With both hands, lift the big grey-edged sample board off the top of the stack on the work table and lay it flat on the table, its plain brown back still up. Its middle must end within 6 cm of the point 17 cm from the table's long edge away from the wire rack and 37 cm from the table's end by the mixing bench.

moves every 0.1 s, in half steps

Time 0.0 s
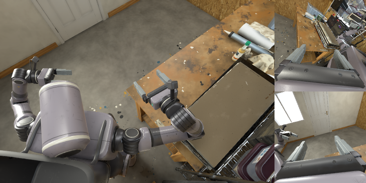C564 R500627326449522583585501552094e556681285 L402657346595529511523459412094e307698330

hold
R500494500 L500494500
R500482500e500482500 L500482500e500482500
R500464500e500464500 L500464500e500464500
R500450500e501450498 L500452500e501452503
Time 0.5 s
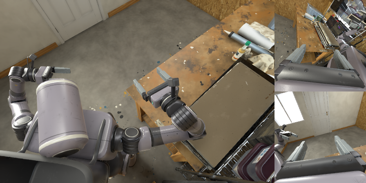C564 R500621326449522583585501552094e556677284 L402652346595529511523459412094e307694330

R500450500e503448491 L500450500e502450505
R500452500e503452492 L500452500e500454504
R500458500e501458498 L500458500e500458500
R500464500e497466508 L500466500e500464496
R500478500e494480517 L500478500e497474490
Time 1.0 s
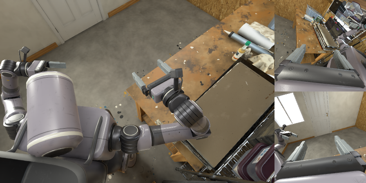C564 R500610326449522583585501552094e556665283 L402641346595529511523459412094e307682331

hold
hold
hold
hold
L500498500
R499498497498498499500
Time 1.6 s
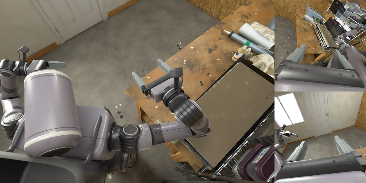C564 R500610326449522583585501552094e556664285 L402640346595529511523459412094e307681330

R495496490496492499500 L503498499498502499500
R489490477492482499500 L504498500496504499500
R482480461486468503500 L507498498492506499500
R474462448484458513500 L510498497485508499500
R467442439484450526500 L514496497482512498500
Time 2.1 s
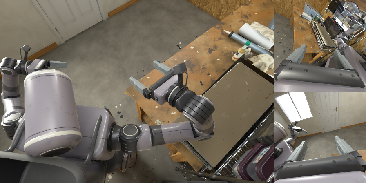C564 R496606318432527568573509568094e557659281 L404640346596529505519453414094e309681332

R461428443485450541500 L516494497480512497500
R460418459485456552500 L518494498477512498500
R460416481482464560500 L520496499475512497500
R463418503481470563500 L522496499475510497500
R466422522481474568500 L523496502475508497500
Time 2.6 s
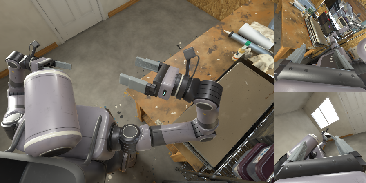C564 R486585310407495536530545584094e557656281 L409639345596525489508436424094e315682337

R474428537481480570500 L524498505475508499500
R483436551483484570500 L526500505475508499500
R496448563486490572500 L528500506475506499500
R512464571492496574500 L533502508472504500500
R532482574499506572500 L536506511472502500500
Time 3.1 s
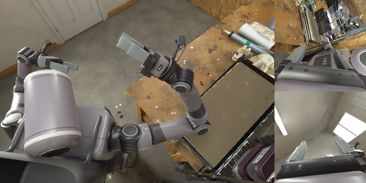C564 R483569323423443529484561577094e555664288 L416638347595521477504419441094e321682341

R553504575505518568500 L538508514472500500500
R569524572507532562500 L539510515472500500500
R582544566507546556500 L539514515473498503500
R589558558505556544500 L541516517478498502500
R590566550502562535500 L538518518480496503500
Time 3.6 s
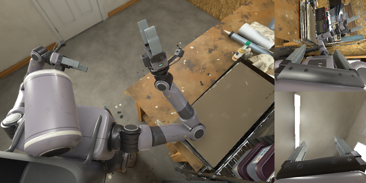C564 R502577342474413541482546587094e553676284 L426641351595516473505408462094e328684345

R591574542497568526500e499518457 L535520519480496503500
R587576534491572518460 L534520517482496502481
R583576524485572512460 L532522516484494503500
R581576517482570508460 L532524516486494503500
R579576512478570507500e497512467 L530524517488494504500
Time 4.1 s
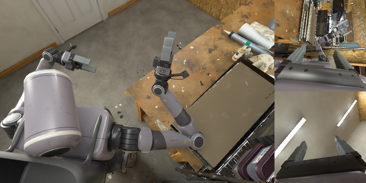C564 R524597350517416551529554579082e553681273 L435647355596514475509403478079e333686346

R580574504475570506460e497508469 L530524517489494502500
R576572496471568504460e497508469 L530526517490494503500
R579570489469566503460e494514470 L528528517490492503500
R580568480466564505486e492514469 L528530517490492503500
R581570470466564507500e490514471 L527532519490492503500
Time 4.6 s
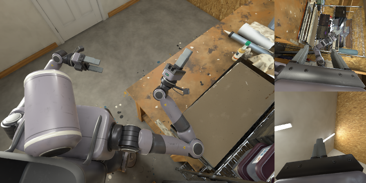C564 R545616348551431551563571532000e551684264 L443654360597514479512401488075e337688346

R580568461464562510500e490516471 L527534519492492504500
R584570452462562516500e487520472 L527538519492492504500
R586570440463560520500e484522473 L527540519495492502500
R586574427464558527500e481526472 L527542520495492502500
R584578416468554535500e477530475 L527546520495490502500
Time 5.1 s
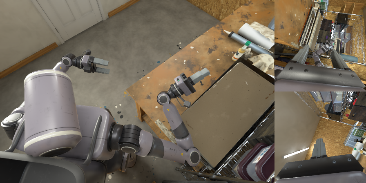C564 R567635334584456533553580473000e547689256 L450664365598516485515401495075e341691345

R581584406473550545500e474532478 L527548520495490502500
R574590397481546553500e470538483 L525552520497490503500
R564596396489542558500e466542488 L522552521499488502500
R555606397500536564500e460548494 L523554519500488500500
R545612406509528567500e455552500 L521554518500488500500
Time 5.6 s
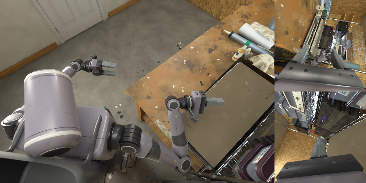C564 R585659308600505500496585448000e538700251 L457677370598517494517401500075e344696343

R537616418520520567500e449556507 L519556518500488500500
R531618433532514563500e444556513 L515552516503490499500
R528616446541508558500 L514550514503490499500
R527608461544504548500 L514544514503490499500
R525590473541502534500 L511536510503490499500
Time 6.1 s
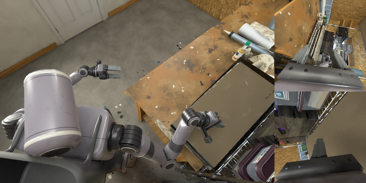C564 R594689291582557500445580475000e523714254 L461691374599516504516401500075e347702339

R521566482535502521500 L508526507
R515542488524502511500 L502518505500496500500
R508522495513502505500 L500508504
R503510497506500502500 L499504502500498500500
hold
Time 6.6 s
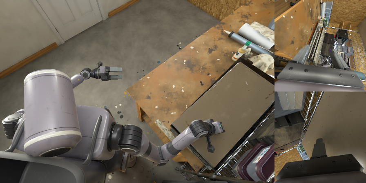C564 R598700289576565511436576491000e517718257 L462695376598516508516401500075e348704337

hold
hold
R499504502 L500500500
R499512502
R500520500
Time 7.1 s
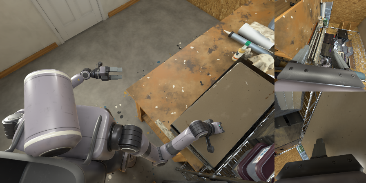C564 R597701289576564511436576490000e516719257 L462695376598516508516401500075e348704337

R500520500
R499516502
R499516502
R499522504
R497524508
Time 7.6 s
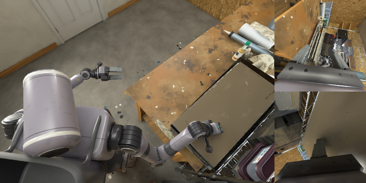C564 R597702289577562511438578491000e513720256 L462695376599515508516401500075e348704337

R493526514
R488528526
R482528538
R474528554498494510500
R472530560498492510500
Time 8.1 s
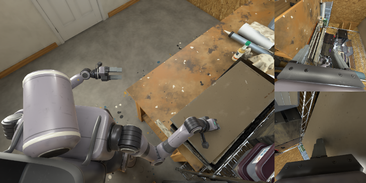C564 R594702294579561510439579492000e512721258 L462695375599515508515401500075e348704337

R469530565
R469530567
R468530569498492510500
R469530565
R469530567498492510500
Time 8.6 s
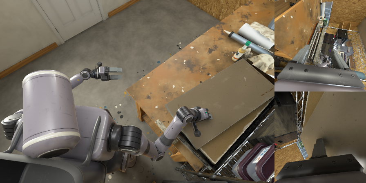C564 R587702308578561512440579491000e512721263 L462695375599515508515401500075e348704337

R471530568
R471530566498492512500
R473530562
R475530557497492509500
R480530548
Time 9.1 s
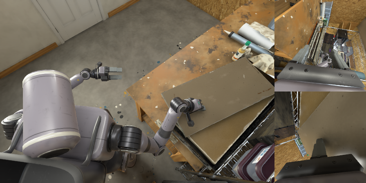C564 R580702320578561514440579490000e513721270 L462695375599515508515401499075e348704337

R487530536
R493530525
hold
hold
hold
R495518513497494508500
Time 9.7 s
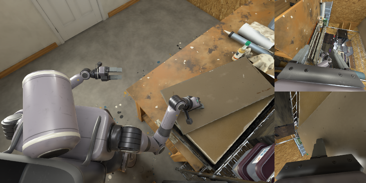C564 R579702322578561514440579489000e514721272 L462695375599515508515401499075e348704337

R487502512499494504500
R465478515501494496500
R443456517503494486500
R421458524504494482500
R406480536505494481540
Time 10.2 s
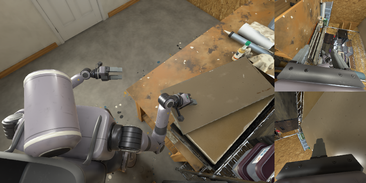C564 R566695327582554519448584488000e513722273 L462695376598516508516401500075e348704337

R397494543505492481540e434522512
R394496544507492481540e397530524
R394496546507492481540e383524523
R394496546507492481540e405514508
R395496547507492481516e439506499
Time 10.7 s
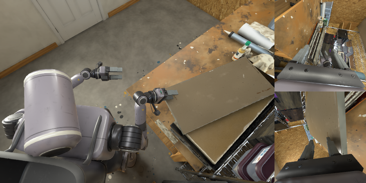C564 R538693338589538527464593491050e490727276 L462695376598516508516401500075e348704337

R397498543508492479500e460502492
R406506529508490477500e477502470
R423516508509488476500e497500439
R465534468510488474500e538492386
R507546434510486472500
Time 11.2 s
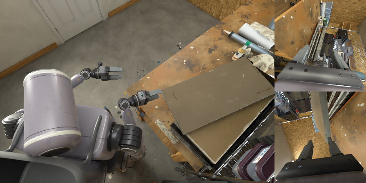C564 R520698338591515538485599496050e487727263 L462695376598516508516401500075e348704337

R530548424511486476500
R531542435509488482500
R526528458505492487500
R522516480503496492500
R514508492
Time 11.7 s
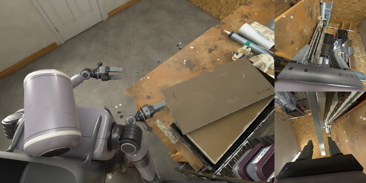C564 R527705326589501546498600501050e504715235 L462695376598516508516401500075e348704337

hold
R500500500500500500500
hold
R502500501
R508500503
R515500506
R527500508501496498500
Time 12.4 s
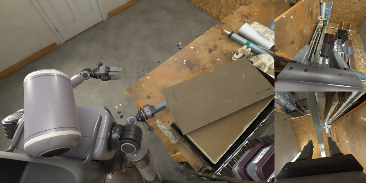C564 R528705327589501546498600502050e505715235 L462695376598516508516401500075e348704337

R537500509503492499500
R544500514
R544500520
R539500523e528498517
R534500519
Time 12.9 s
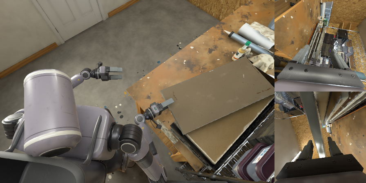C564 R539705331587500549499600503050e513712236 L462695376598516508516401500075e348704337

R524500511
R514500507
hold
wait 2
R500500500500500500460
R500500500500500500460
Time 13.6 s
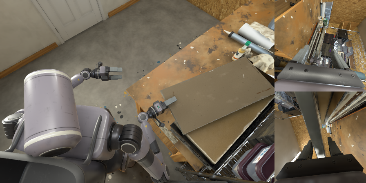C564 R542705333587500549499600503050e515712238 L462695376598516508516401500075e348704337

R500500500500500500460
hold
hold
R500500500500500500474
hold
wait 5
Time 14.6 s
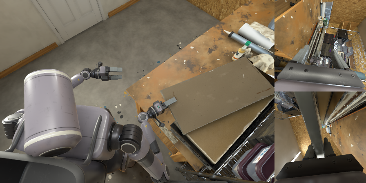C564 R542706333587500549498600502026e515712238 L462695376598516508516401500075e348704337

Re514494503
Re537484509
Re553476518
Re558472521
R500498500e556472523
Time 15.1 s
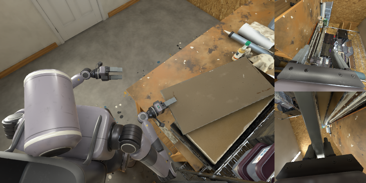C564 R542706333587501549498600502026e525708241 L462695376598516508516401500075e348704337

Re537480516
hold
hold
hold
R495494502
R488490508
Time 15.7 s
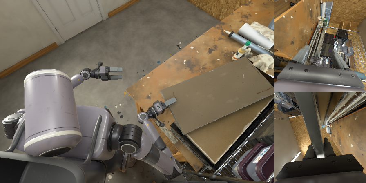C564 R542706333587501549498600502026e529705243 L462695376598516508516401500075e348704337

R476482519500498500500
R466476530499498502500
R457474548499500502500
R454474566499500502500
R452480578500500500500
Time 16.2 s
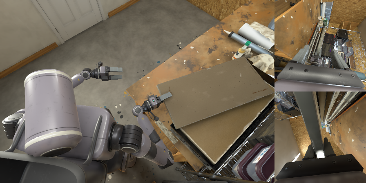C564 R535703343589502545496600503026e521716256 L463695376598516508516401500075e348704337

R449486579498500499500
R440488571
R428486561e453518574
R412488542e451514557
R405488527499492497500e443514539
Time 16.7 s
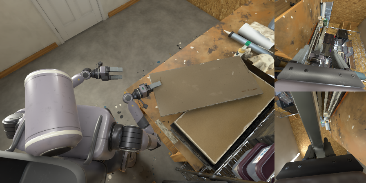C564 R519702359590503543496600502026e506724278 L463695376598516508516401500075e348704337

R401490519501490498500e423518518
R402490517501490498500e422516516
R404490518501490498500e435508519
R411490516499490497500
R427490514498492499500
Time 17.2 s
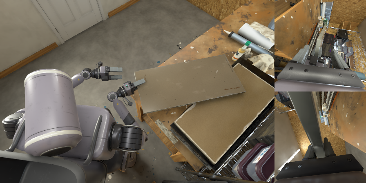C564 R495701364588502548496600503027e487726284 L463695376598516508516401500075e348704337

R443492511498492499500
R459492508
R473492503
R489494502
hold
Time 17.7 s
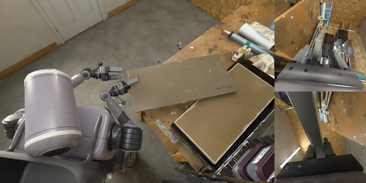C564 R487701366587502549496600503026e481726287 L463695376598516508516401500075e348704337

hold
hold
L504502500501502498500
L512504502502504494500
L522510504503508491500
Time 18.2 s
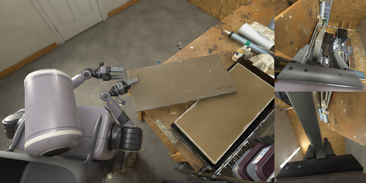C564 R487701366587502549496600503026e481726287 L464696376599513506513401499075e349705337

L531516507502510488480
L542518507502510488500
L548516507502510490500
L551510502501508492500
L551506500
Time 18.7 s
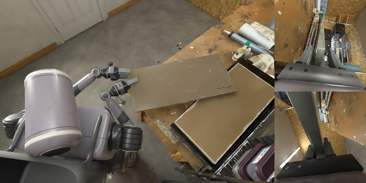C564 R487701366587502549496600503026e481726287 L477700378600504497504400497055e364707335

L552502498
R496494499 L550500497
L542500496
L533500497
L522500499
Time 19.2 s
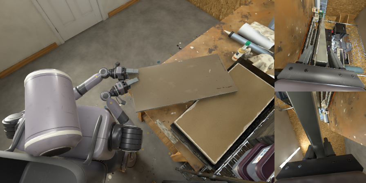C564 R487701366587502549496600503026e481726287 L488701378600504497504400497055e376704335

L513500499
hold
L501498498
hold
L498498499500500500460
L498498499500500500460
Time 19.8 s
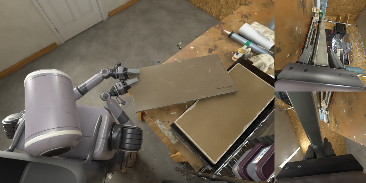C564 R487701366587502549496600503026e481726287 L489701378600504497504400497055e378703335

L498500499500500500460
L498500499500500500460
L498500499502500501490
L498500499502500501490
L498500499502500501490
hold
hold
hold
R496494499
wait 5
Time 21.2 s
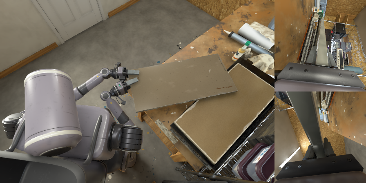C564 R487701366587502549496600503026e481726287 L489701378600503497503400498026e378704335

L496498499
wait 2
R498490499 L498494499501500503500
R501484498497496501500 L501488498
R506474496499494504500 L508480496502500507500
R513466494499494504500 L513470494502498507500
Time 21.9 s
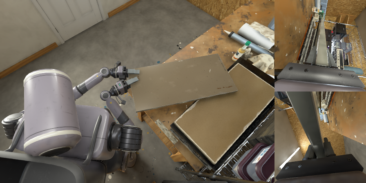C564 R487698365587504550494600502026e481726287 L490698377600505498505400498026e377702336

R520456492497494508500 L519462494501498509500
R524446492497496508500e494500504 L524452494500498511500
R524442492497496509500 L524448492500498513500e510458529
R525440490497496509500 L524448492500500513500e514456526
R525442490497496509500 L524448492500500511500e513450528
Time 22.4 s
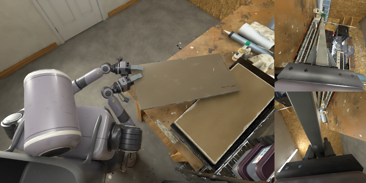C564 R493685363584513552485599500026e479725290 L496685375599514500514401501026e378693343

R523444489497496509500 L522450491500500511500e514450526
R519450490497498508500 L520458492501500509500
R515460493498498506500 L515466493501502509500
R511472493499498504500 L512478496
R507480494 L508486496502502505500
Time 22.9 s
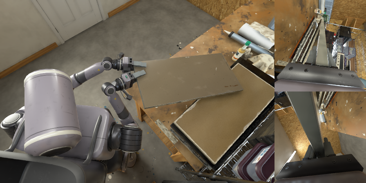C564 R498676362583519553479598498026e476723297 L500676374598521501521402503026e381683348

R504488495 L503492497
hold
hold
R499494497500500500500
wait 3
R501500498500500500530
hold
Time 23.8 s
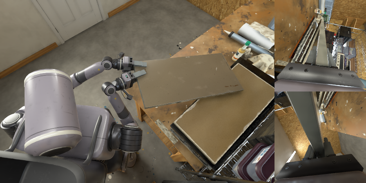C564 R498675362583519553478598498026e476723297 L500676374598521501521402503026e382683348

hold
L501498498
hold
L502480494
hold
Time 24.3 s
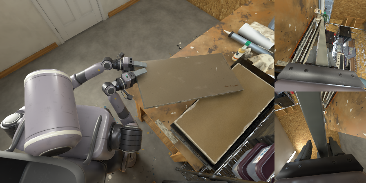C564 R498675362583519553478598498056e476722297 L500677374598520501520402502026e382684348

R490500498500496500500
R480496497503490499500
R464492493504478500500e515506488
R450488492509468499500e521508484
R443490492515466495500e537510480
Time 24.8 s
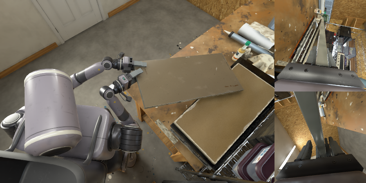C564 R491673361574517565479598498056e478723295 L500676374598521501521402502026e382683348

R448492491519472488500e551510472
R465498491527484478500e564510464
R479504492534496472500e572506461
R489508494537502469500e567502463
R492506493537504469500e555498467
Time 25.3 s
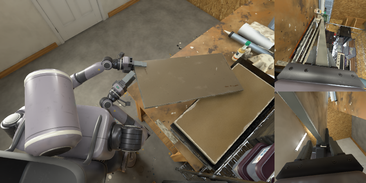C564 R483674359566485574498598522056e494725286 L500676374598521501521402502026e382683348

R491508490535506468500
R491510490537506469500
R495514485536502471500
R499518478536498473500
R511530459530486481500
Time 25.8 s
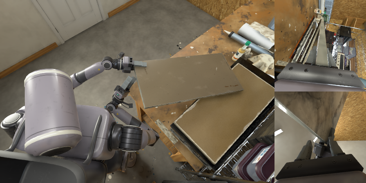C564 R481677356558445560524582552056e507723282 L500676374598521501521402502026e382683348

R524544441522472491500
R534554425513460499500
R539558418508454503500
R541558417503452503500
R541558417503452503500
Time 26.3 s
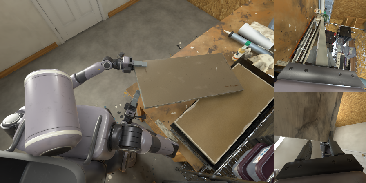C564 R490691338534437569504575566056e532709265 L500676374598521501521402502026e382683348

R541558417503452503500
R541558417503454503500
R548550422495458502500
R555536433485464501500
R560512454473480499500
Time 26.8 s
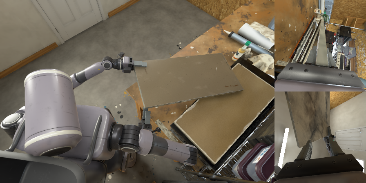C564 R502705318505440580477577559056e549687258 L500676374598521501521402502026e382683348

R564490477463494497500
R565476492455502496500
R563472496452504497500
R562472495454506498500
R563472496454506498500e500356545
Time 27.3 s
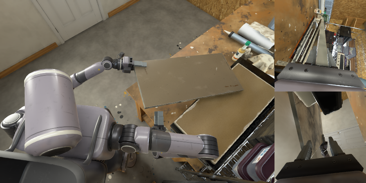C564 R519700314503476597478595524056e558653264 L500676374598521501521402502026e382683348

R564472494453506500500
R567472493454506502500
R572474495456506503500
R581472500461506503500
R600476511478508501500
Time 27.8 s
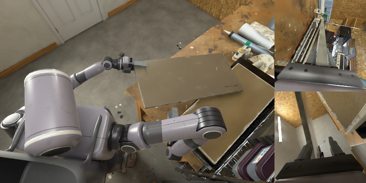C564 R537693313508517598477596485056e547616279 L500676374598521501521402502026e382683348

R617482524500508500500
R627488538518508498500e507508488
R622490549525508496500e522530480
R594496569520506497500
R561498589511504498500
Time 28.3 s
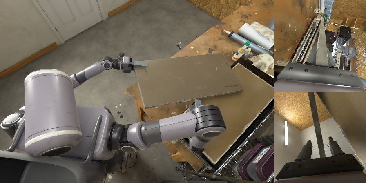C564 R567691325514507599478597496056e547616278 L500676374598521501521402502026e382683348

R533500591
R517502581503502499500
R507502556
R502502535500500500460e504508506
R500500517500500500460e502504507
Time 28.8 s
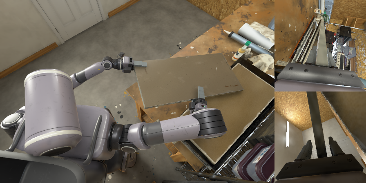C564 R573691343515505599478598498056e549618277 L500676374598521501521402502026e382683348

R500500506500500500460
hold
R499498497500500500460
R499494497503500499474
hold
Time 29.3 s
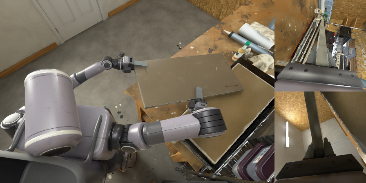C564 R573692344515505599478597498026e549619278 L500676374598521501521402502026e382683348

hold
L499494497
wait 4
R499490497503500497500 L499494497504502500500
R499486497504500495500 L499492497505502498500
R501476498507500492500 L497490497508502495500
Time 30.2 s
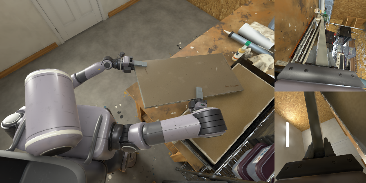C564 R573692344515505599478598498026e549619278 L501676374598521500521402502026e382683348

R501464498509500486500 L497486497510502491500
R502450501513500481500 L495484496514502484500
R501440503520500475500 L493482495518502479500
R499434502522500476500 L493482495521502478500
R494442500520500480500 L489484494518502481500
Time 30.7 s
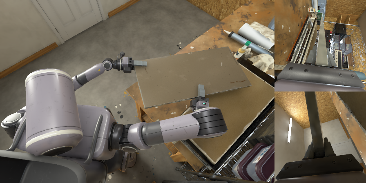C564 R574683344516498599489599504027e547615277 L501673374600510500510401495027e382686346

R461466501516498487500e501504498 L455494490513498488500
R423488501514494492500e506514502 L416506484508494495500
R401498504508492495500e508520503 L394512482506492496500
R401496504509490493500e510520502 L392512480508492496500
R401498502511490493500e513530499 L395510478510492495500
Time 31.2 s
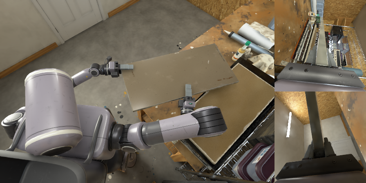C564 R555685345510496599492600505027e547615278 L479676371599508507508401494027e362694345

R402502500510492495500e518538498 L397512479508494496500
R401502502510490495500e519544494 L396512483508494496500
R401502504510490495500e524552494 L396512483508494496500
R400506506510490497500e526562488 L394516487508494496500
R400512510510492497500e532580484 L396518494508496496500
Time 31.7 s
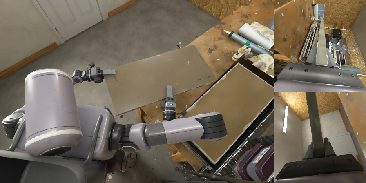C564 R530690347504496600491600504027e552625276 L453682367599508513509401495027e337700337

R404522518509492499500 L400524506507498498500
R411530522 L407530515507498498500
R419538528509496499500 L418536527506500500500
R426542532508498501500 L425538536506500500500
R431546536508500501500 L430542547506502500500
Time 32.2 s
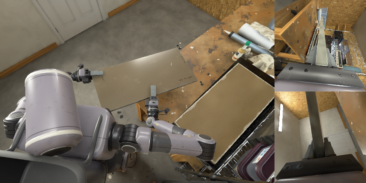C564 R508704355503498600488599502027e557663263 L432693374598512514513401495027e319699327

R432548539509500499500e442676466 L431544549504502500500
R432548541511502500500e433652492 L431544554504502500500
R433546543511502500500 L431544554504502500500
R433546543509502499500 L431546555504502500500
R434546542507500498500 L432546552503502499500
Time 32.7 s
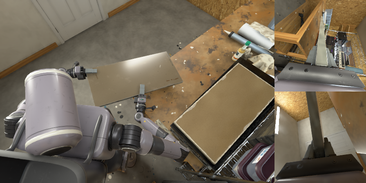C564 R491722367505499600483599501027e539701261 L416708388598517511517402496027e319702324

R437542539509500499500 L434542550503500499500
R443536534509500499500 L441534544504500500500
R461518520506500500500 L457522529501500498500
R481502506501498498500 L476510513497498497500
R494492498501496498500 L489502502496496499500
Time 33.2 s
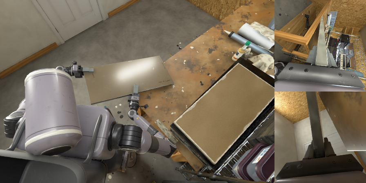C564 R481733373505506600479598495027e526714267 L407717395597522509522402503027e320702326

R499488497501496498500 L493500502497496497500
R499492497500498500500 L491502501497498497500
R497494497501498498500 L493500502496498499500
R497494497503498499500 L494496500497498501500
L494496500
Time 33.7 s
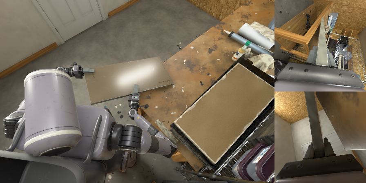C564 R481734373504509599478597492026e527713267 L407719395597522510521403508026e321702326

R497492497503498499500
hold
hold
R497492497502498501509
hold
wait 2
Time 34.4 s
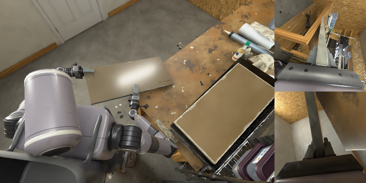C564 R481734373504509600478597492027e528713267 L406719395597522510521403508026e321702325

R497498497
hold
R497492497
hold
hold
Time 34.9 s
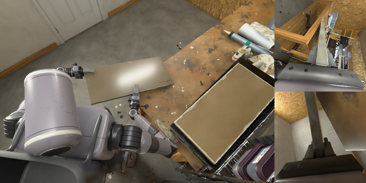C564 R481734373504509600478597492027e528713267 L406719395597522510521403508026e321702325

R497498497
L496494500
R495490492502498501500 L500494496
R491488484503496499500 L506496489502498501500
R485496471503492499500 L516504480503496499500
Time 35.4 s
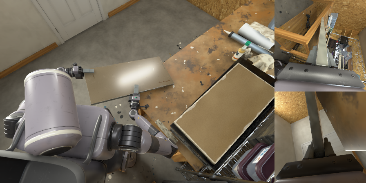C564 R482734372503509600479598492027e528713266 L407719394597522511521403508026e320702325

R477496459503490499509 L528512470503494499500
R469494446503486497500e517482476 L542516460503490497500
R467492434503484497500e522478474 L554518452505490498500
R462494429504482500500 L561522446506490496500
R463496427504482500500 L561522446504490495500
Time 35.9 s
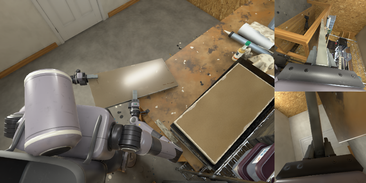C564 R478734360494507600484598493027e533708261 L414725385597518518517402508026e320708317

R466498424503482497500 L561524446504492495500
R468500420503482499500 L561522446504494495500
R471502417503482499500 L561522444504496495500e531534467
R475504418503484499500 L561522446504500495500
R486506422503486499500 L566522448504504495500
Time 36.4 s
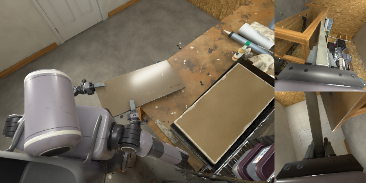C564 R474736342481504598490599494027e539700254 L427732373596513526512401507026e325716307

R496508430503488499500 L571522452502508494500
R508508439503490499500 L575520457501512496500
R516510446 L578518463501514496500
R522510451500496500500 L583518467501514496500
R524510453501498498500 L583518471501514496500
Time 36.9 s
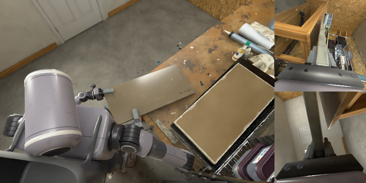C564 R479740329475502597493600496028e544692252 L443738365597509522508400504026e337722305

R527512457501498498509 L583518471501514496500
R528514459500498500500 L581518472501512496500
R529516462500498500500 L576520473501510496500
R528520465501498498500 L573522476503510497500
R523528472501496498509 L567526480504510495500
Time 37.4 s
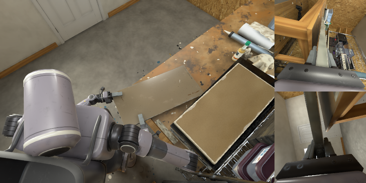C564 R489744321473500596497600499028e546688251 L457744361598504519504400503026e352725303

R512530479501498498500 L555528484506510496500
R502528484503500499500 L542522485505510498500
R494524487503500499500 L532516484505510498500
R493518491 L527508484
L525500486
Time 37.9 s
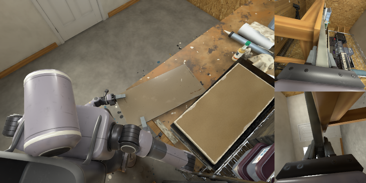C564 R492751319473498596500600502028e544692251 L462751361598500519499400500026e362726301

R496510494497498501500
hold
hold
hold
L519500488
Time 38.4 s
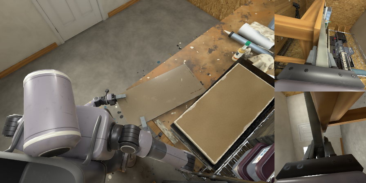C564 R492751319473498596500600502029e544692251 L462751360598499518499400500027e362726302

hold
hold
hold
hold
hold
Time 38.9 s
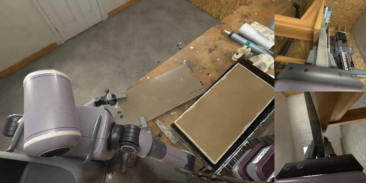C564 R492751319473498596500600502028e544692251 L462751360598500518500400501027e362726302

hold
hold
hold
hold
hold
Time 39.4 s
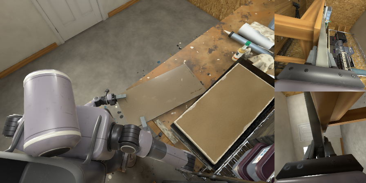C564 R492751319473498596500600502028e544692251 L462751360598500517500400501026e362726302

L517502489504506501500
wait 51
R486510491497502501500 L515500488
R479508488497504501500 L512500490
R466508483497508501500 L510498491
R454506479497512501500 L505496493
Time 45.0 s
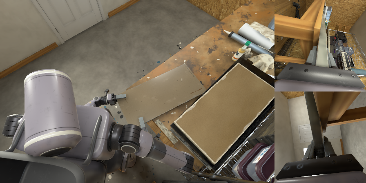C564 R488751318477498597500600502028e543694250 L462751360599500517500400501026e362726302

R446504478497514501500 L502494494
R446502478497514501500 L498492495
R458502482497512501500 L497492497
R471500487499508502497 L495492496
R486500493499504502496 L497492497
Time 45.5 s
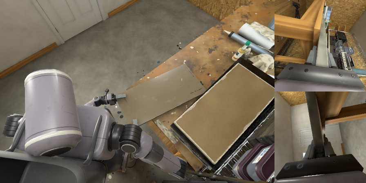C564 R479750315487499599500600501028e535700244 L462751360599500517500400500026e362726302

hold
hold
R497500497
R498500499500500500509 L498494499500500500500
hold
hold
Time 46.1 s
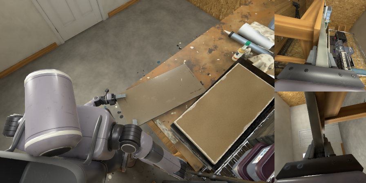C564 R479751315487500599499600500027e535700244 L462751361599500517500400501026e362725302

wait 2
R500498500503500499490
hold
R502498501 L501494498
R506500500500498500500
R514500503500496500500 L501494496
R521498508503494499500 L503494497
R530498511503492499500 L503494497
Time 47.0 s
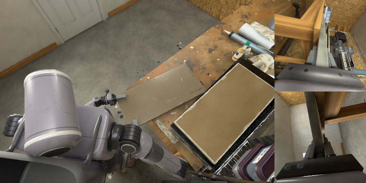C564 R480751315486500599499600500026e536699244 L463751360598500518500400501026e362726302

R533498514503492499500 L502494494
R536498518503492499500 L499494491
R539498521503492499500 L497496490
R542498524503494499500 L495494492
R542498526501496498500 L493494491
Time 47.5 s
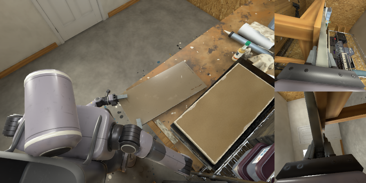C564 R486751317478500598499600500026e541695248 L465751360598500519500400501026e364726301

R538498525503498499500 L492496493
R533498521503500499500 L493500491
R527498519 L490494492
R522498515503502499500 L490494492
hold
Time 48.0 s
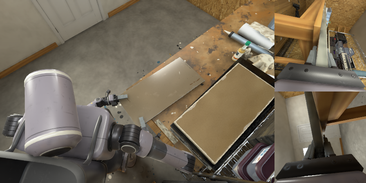C564 R490751319474500596499600500026e544692250 L465751359598500520500400501026e364726300

hold
hold
R507498505503502499500 L495496496500504500500
R502498501502500501515 L499502497500500500527
R500500500
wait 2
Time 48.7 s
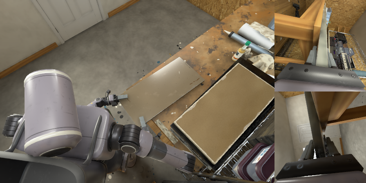C564 R490751319473500596499600500041e544692250 L465751359598500520499400501035e365726301

hold
hold
R499498497 L500504500
R493498495 L497502503
R487500489 L491500507
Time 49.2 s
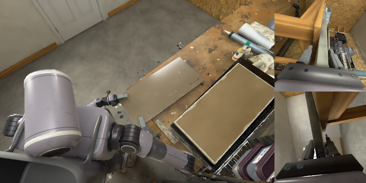C564 R489750318473499596499600501041e544692250 L465751360598500520499400501053e365726301

R475500480 L480500514
R462500471 L470500519
R447500464 L461500526
R440500461498498499500 L455500530
R443498468491494497500 L455498530
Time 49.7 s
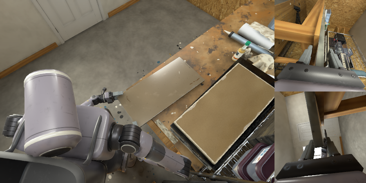C564 R477750310473500596499600499041e539696246 L456751366598500520500400501053e360725303

R453496483485488494500 L455498528
R467494498479484492500 L464496523499500502500
R476494508476482489500 L472496517
R482494515476480489500 L480494514499500504500
R484494515476480489500 L481492512500500504500
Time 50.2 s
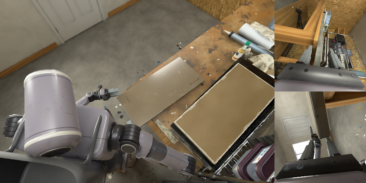C564 R470749311459522589509598480041e544690247 L447750371598502520502400501053e354724306

R486492516477480487500 L483490511500500506500
R486492514477482487500 L484490509498500506500
R486492514477482487500 L486488510498500506500
R485494512478480485500 L486488508499500508500
R486492514478480483500 L486486508499500508500
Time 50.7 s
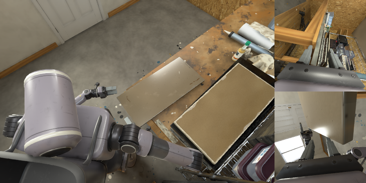C564 R466747314449545574526590464041e550683253 L443747373598508519508400502053e347723309

R488492515478482483500 L486486508499500508500
R490492516478484483500 L486484510499500508500
R497492520478486483500 L483482511498500510500
R517494530483498487500 L477476515497500514500
R537496539490514492500 L470470517496500516500
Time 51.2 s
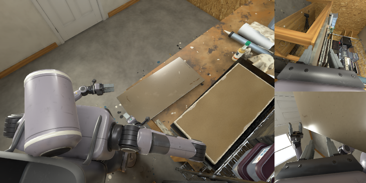C564 R466745320450562560540578452042e553678262 L439742376596518519518402504053e338719314

R552500543495526496500 L468466518496500516500
R569500555501534496500 L470468517496500518500
R583500565505536493500 L475474516496500516500
R581500564505536493500 L477478515497500514500
R580500561505536493500 L484484509498500510500
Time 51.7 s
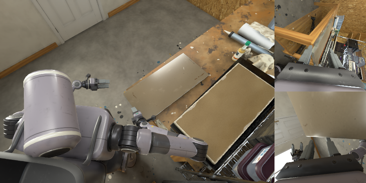C564 R479745331467564569524577440042e554676263 L431734380593532519531405507053e327708323

R579500559505536493500 L493488508498500506500
R582500560505536493500 L499496504
R582498560505536493500 L499500502499500502500
R577500556505536493500
R576500554505534491500
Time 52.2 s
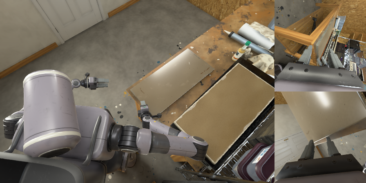C564 R495745342488565575506576435042e554676264 L430733380592534518533406507053e325706325

R564502545505526493500
R554500539505522493500 L502500501
R544500531505516493500
R539498527505510491500
R530498522505506491500
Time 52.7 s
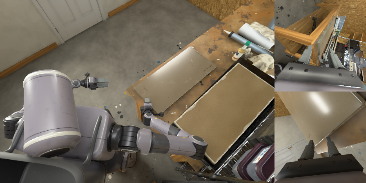C564 R501745346497566575498575434043e554677265 L430733380592534518533406507053e325706325

hold
hold
hold
hold
hold
L502502501
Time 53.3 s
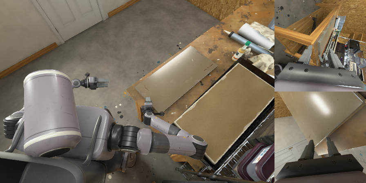C564 R502745347499565576499576435042e554677265 L431733380592534518533406507053e325706325

L503502503
hold
hold
hold
R506492507
R498480506
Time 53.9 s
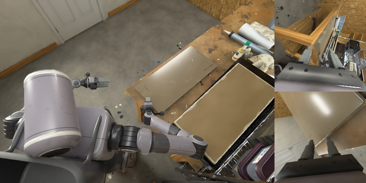C564 R503744348500565576499576435042e554677265 L431733381592534518533406507053e325706325

R483458511503498497500
R467442514503490499529
R466432528503482499500
R474434542500476500500
R478436549500474500500
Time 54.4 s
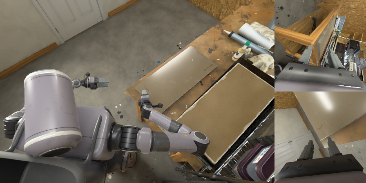C564 R496728355490564576509577437062e555674269 L431733381592534518533406507053e326706325

R479436550500472500500
R482442544500474500500
R485450539500478500500
R488466527500484500500
R492478516499490502500
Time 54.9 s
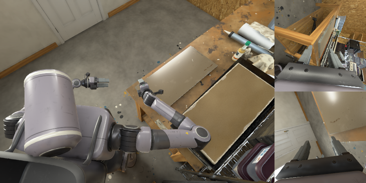C564 R491716365475564573521577440070e556670274 L431733381592534518533406507053e325706325

R495490507
hold
hold
hold
hold
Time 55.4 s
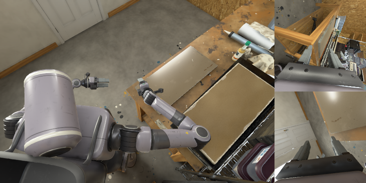C564 R491715365474564573521577440070e556670275 L431733381592534518533406507053e325706325

hold
hold
hold
hold
hold
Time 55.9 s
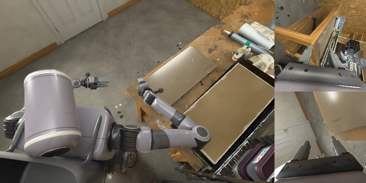C564 R491715365474564573521577440070e556670275 L431733381592534518533406507053e325706325

done
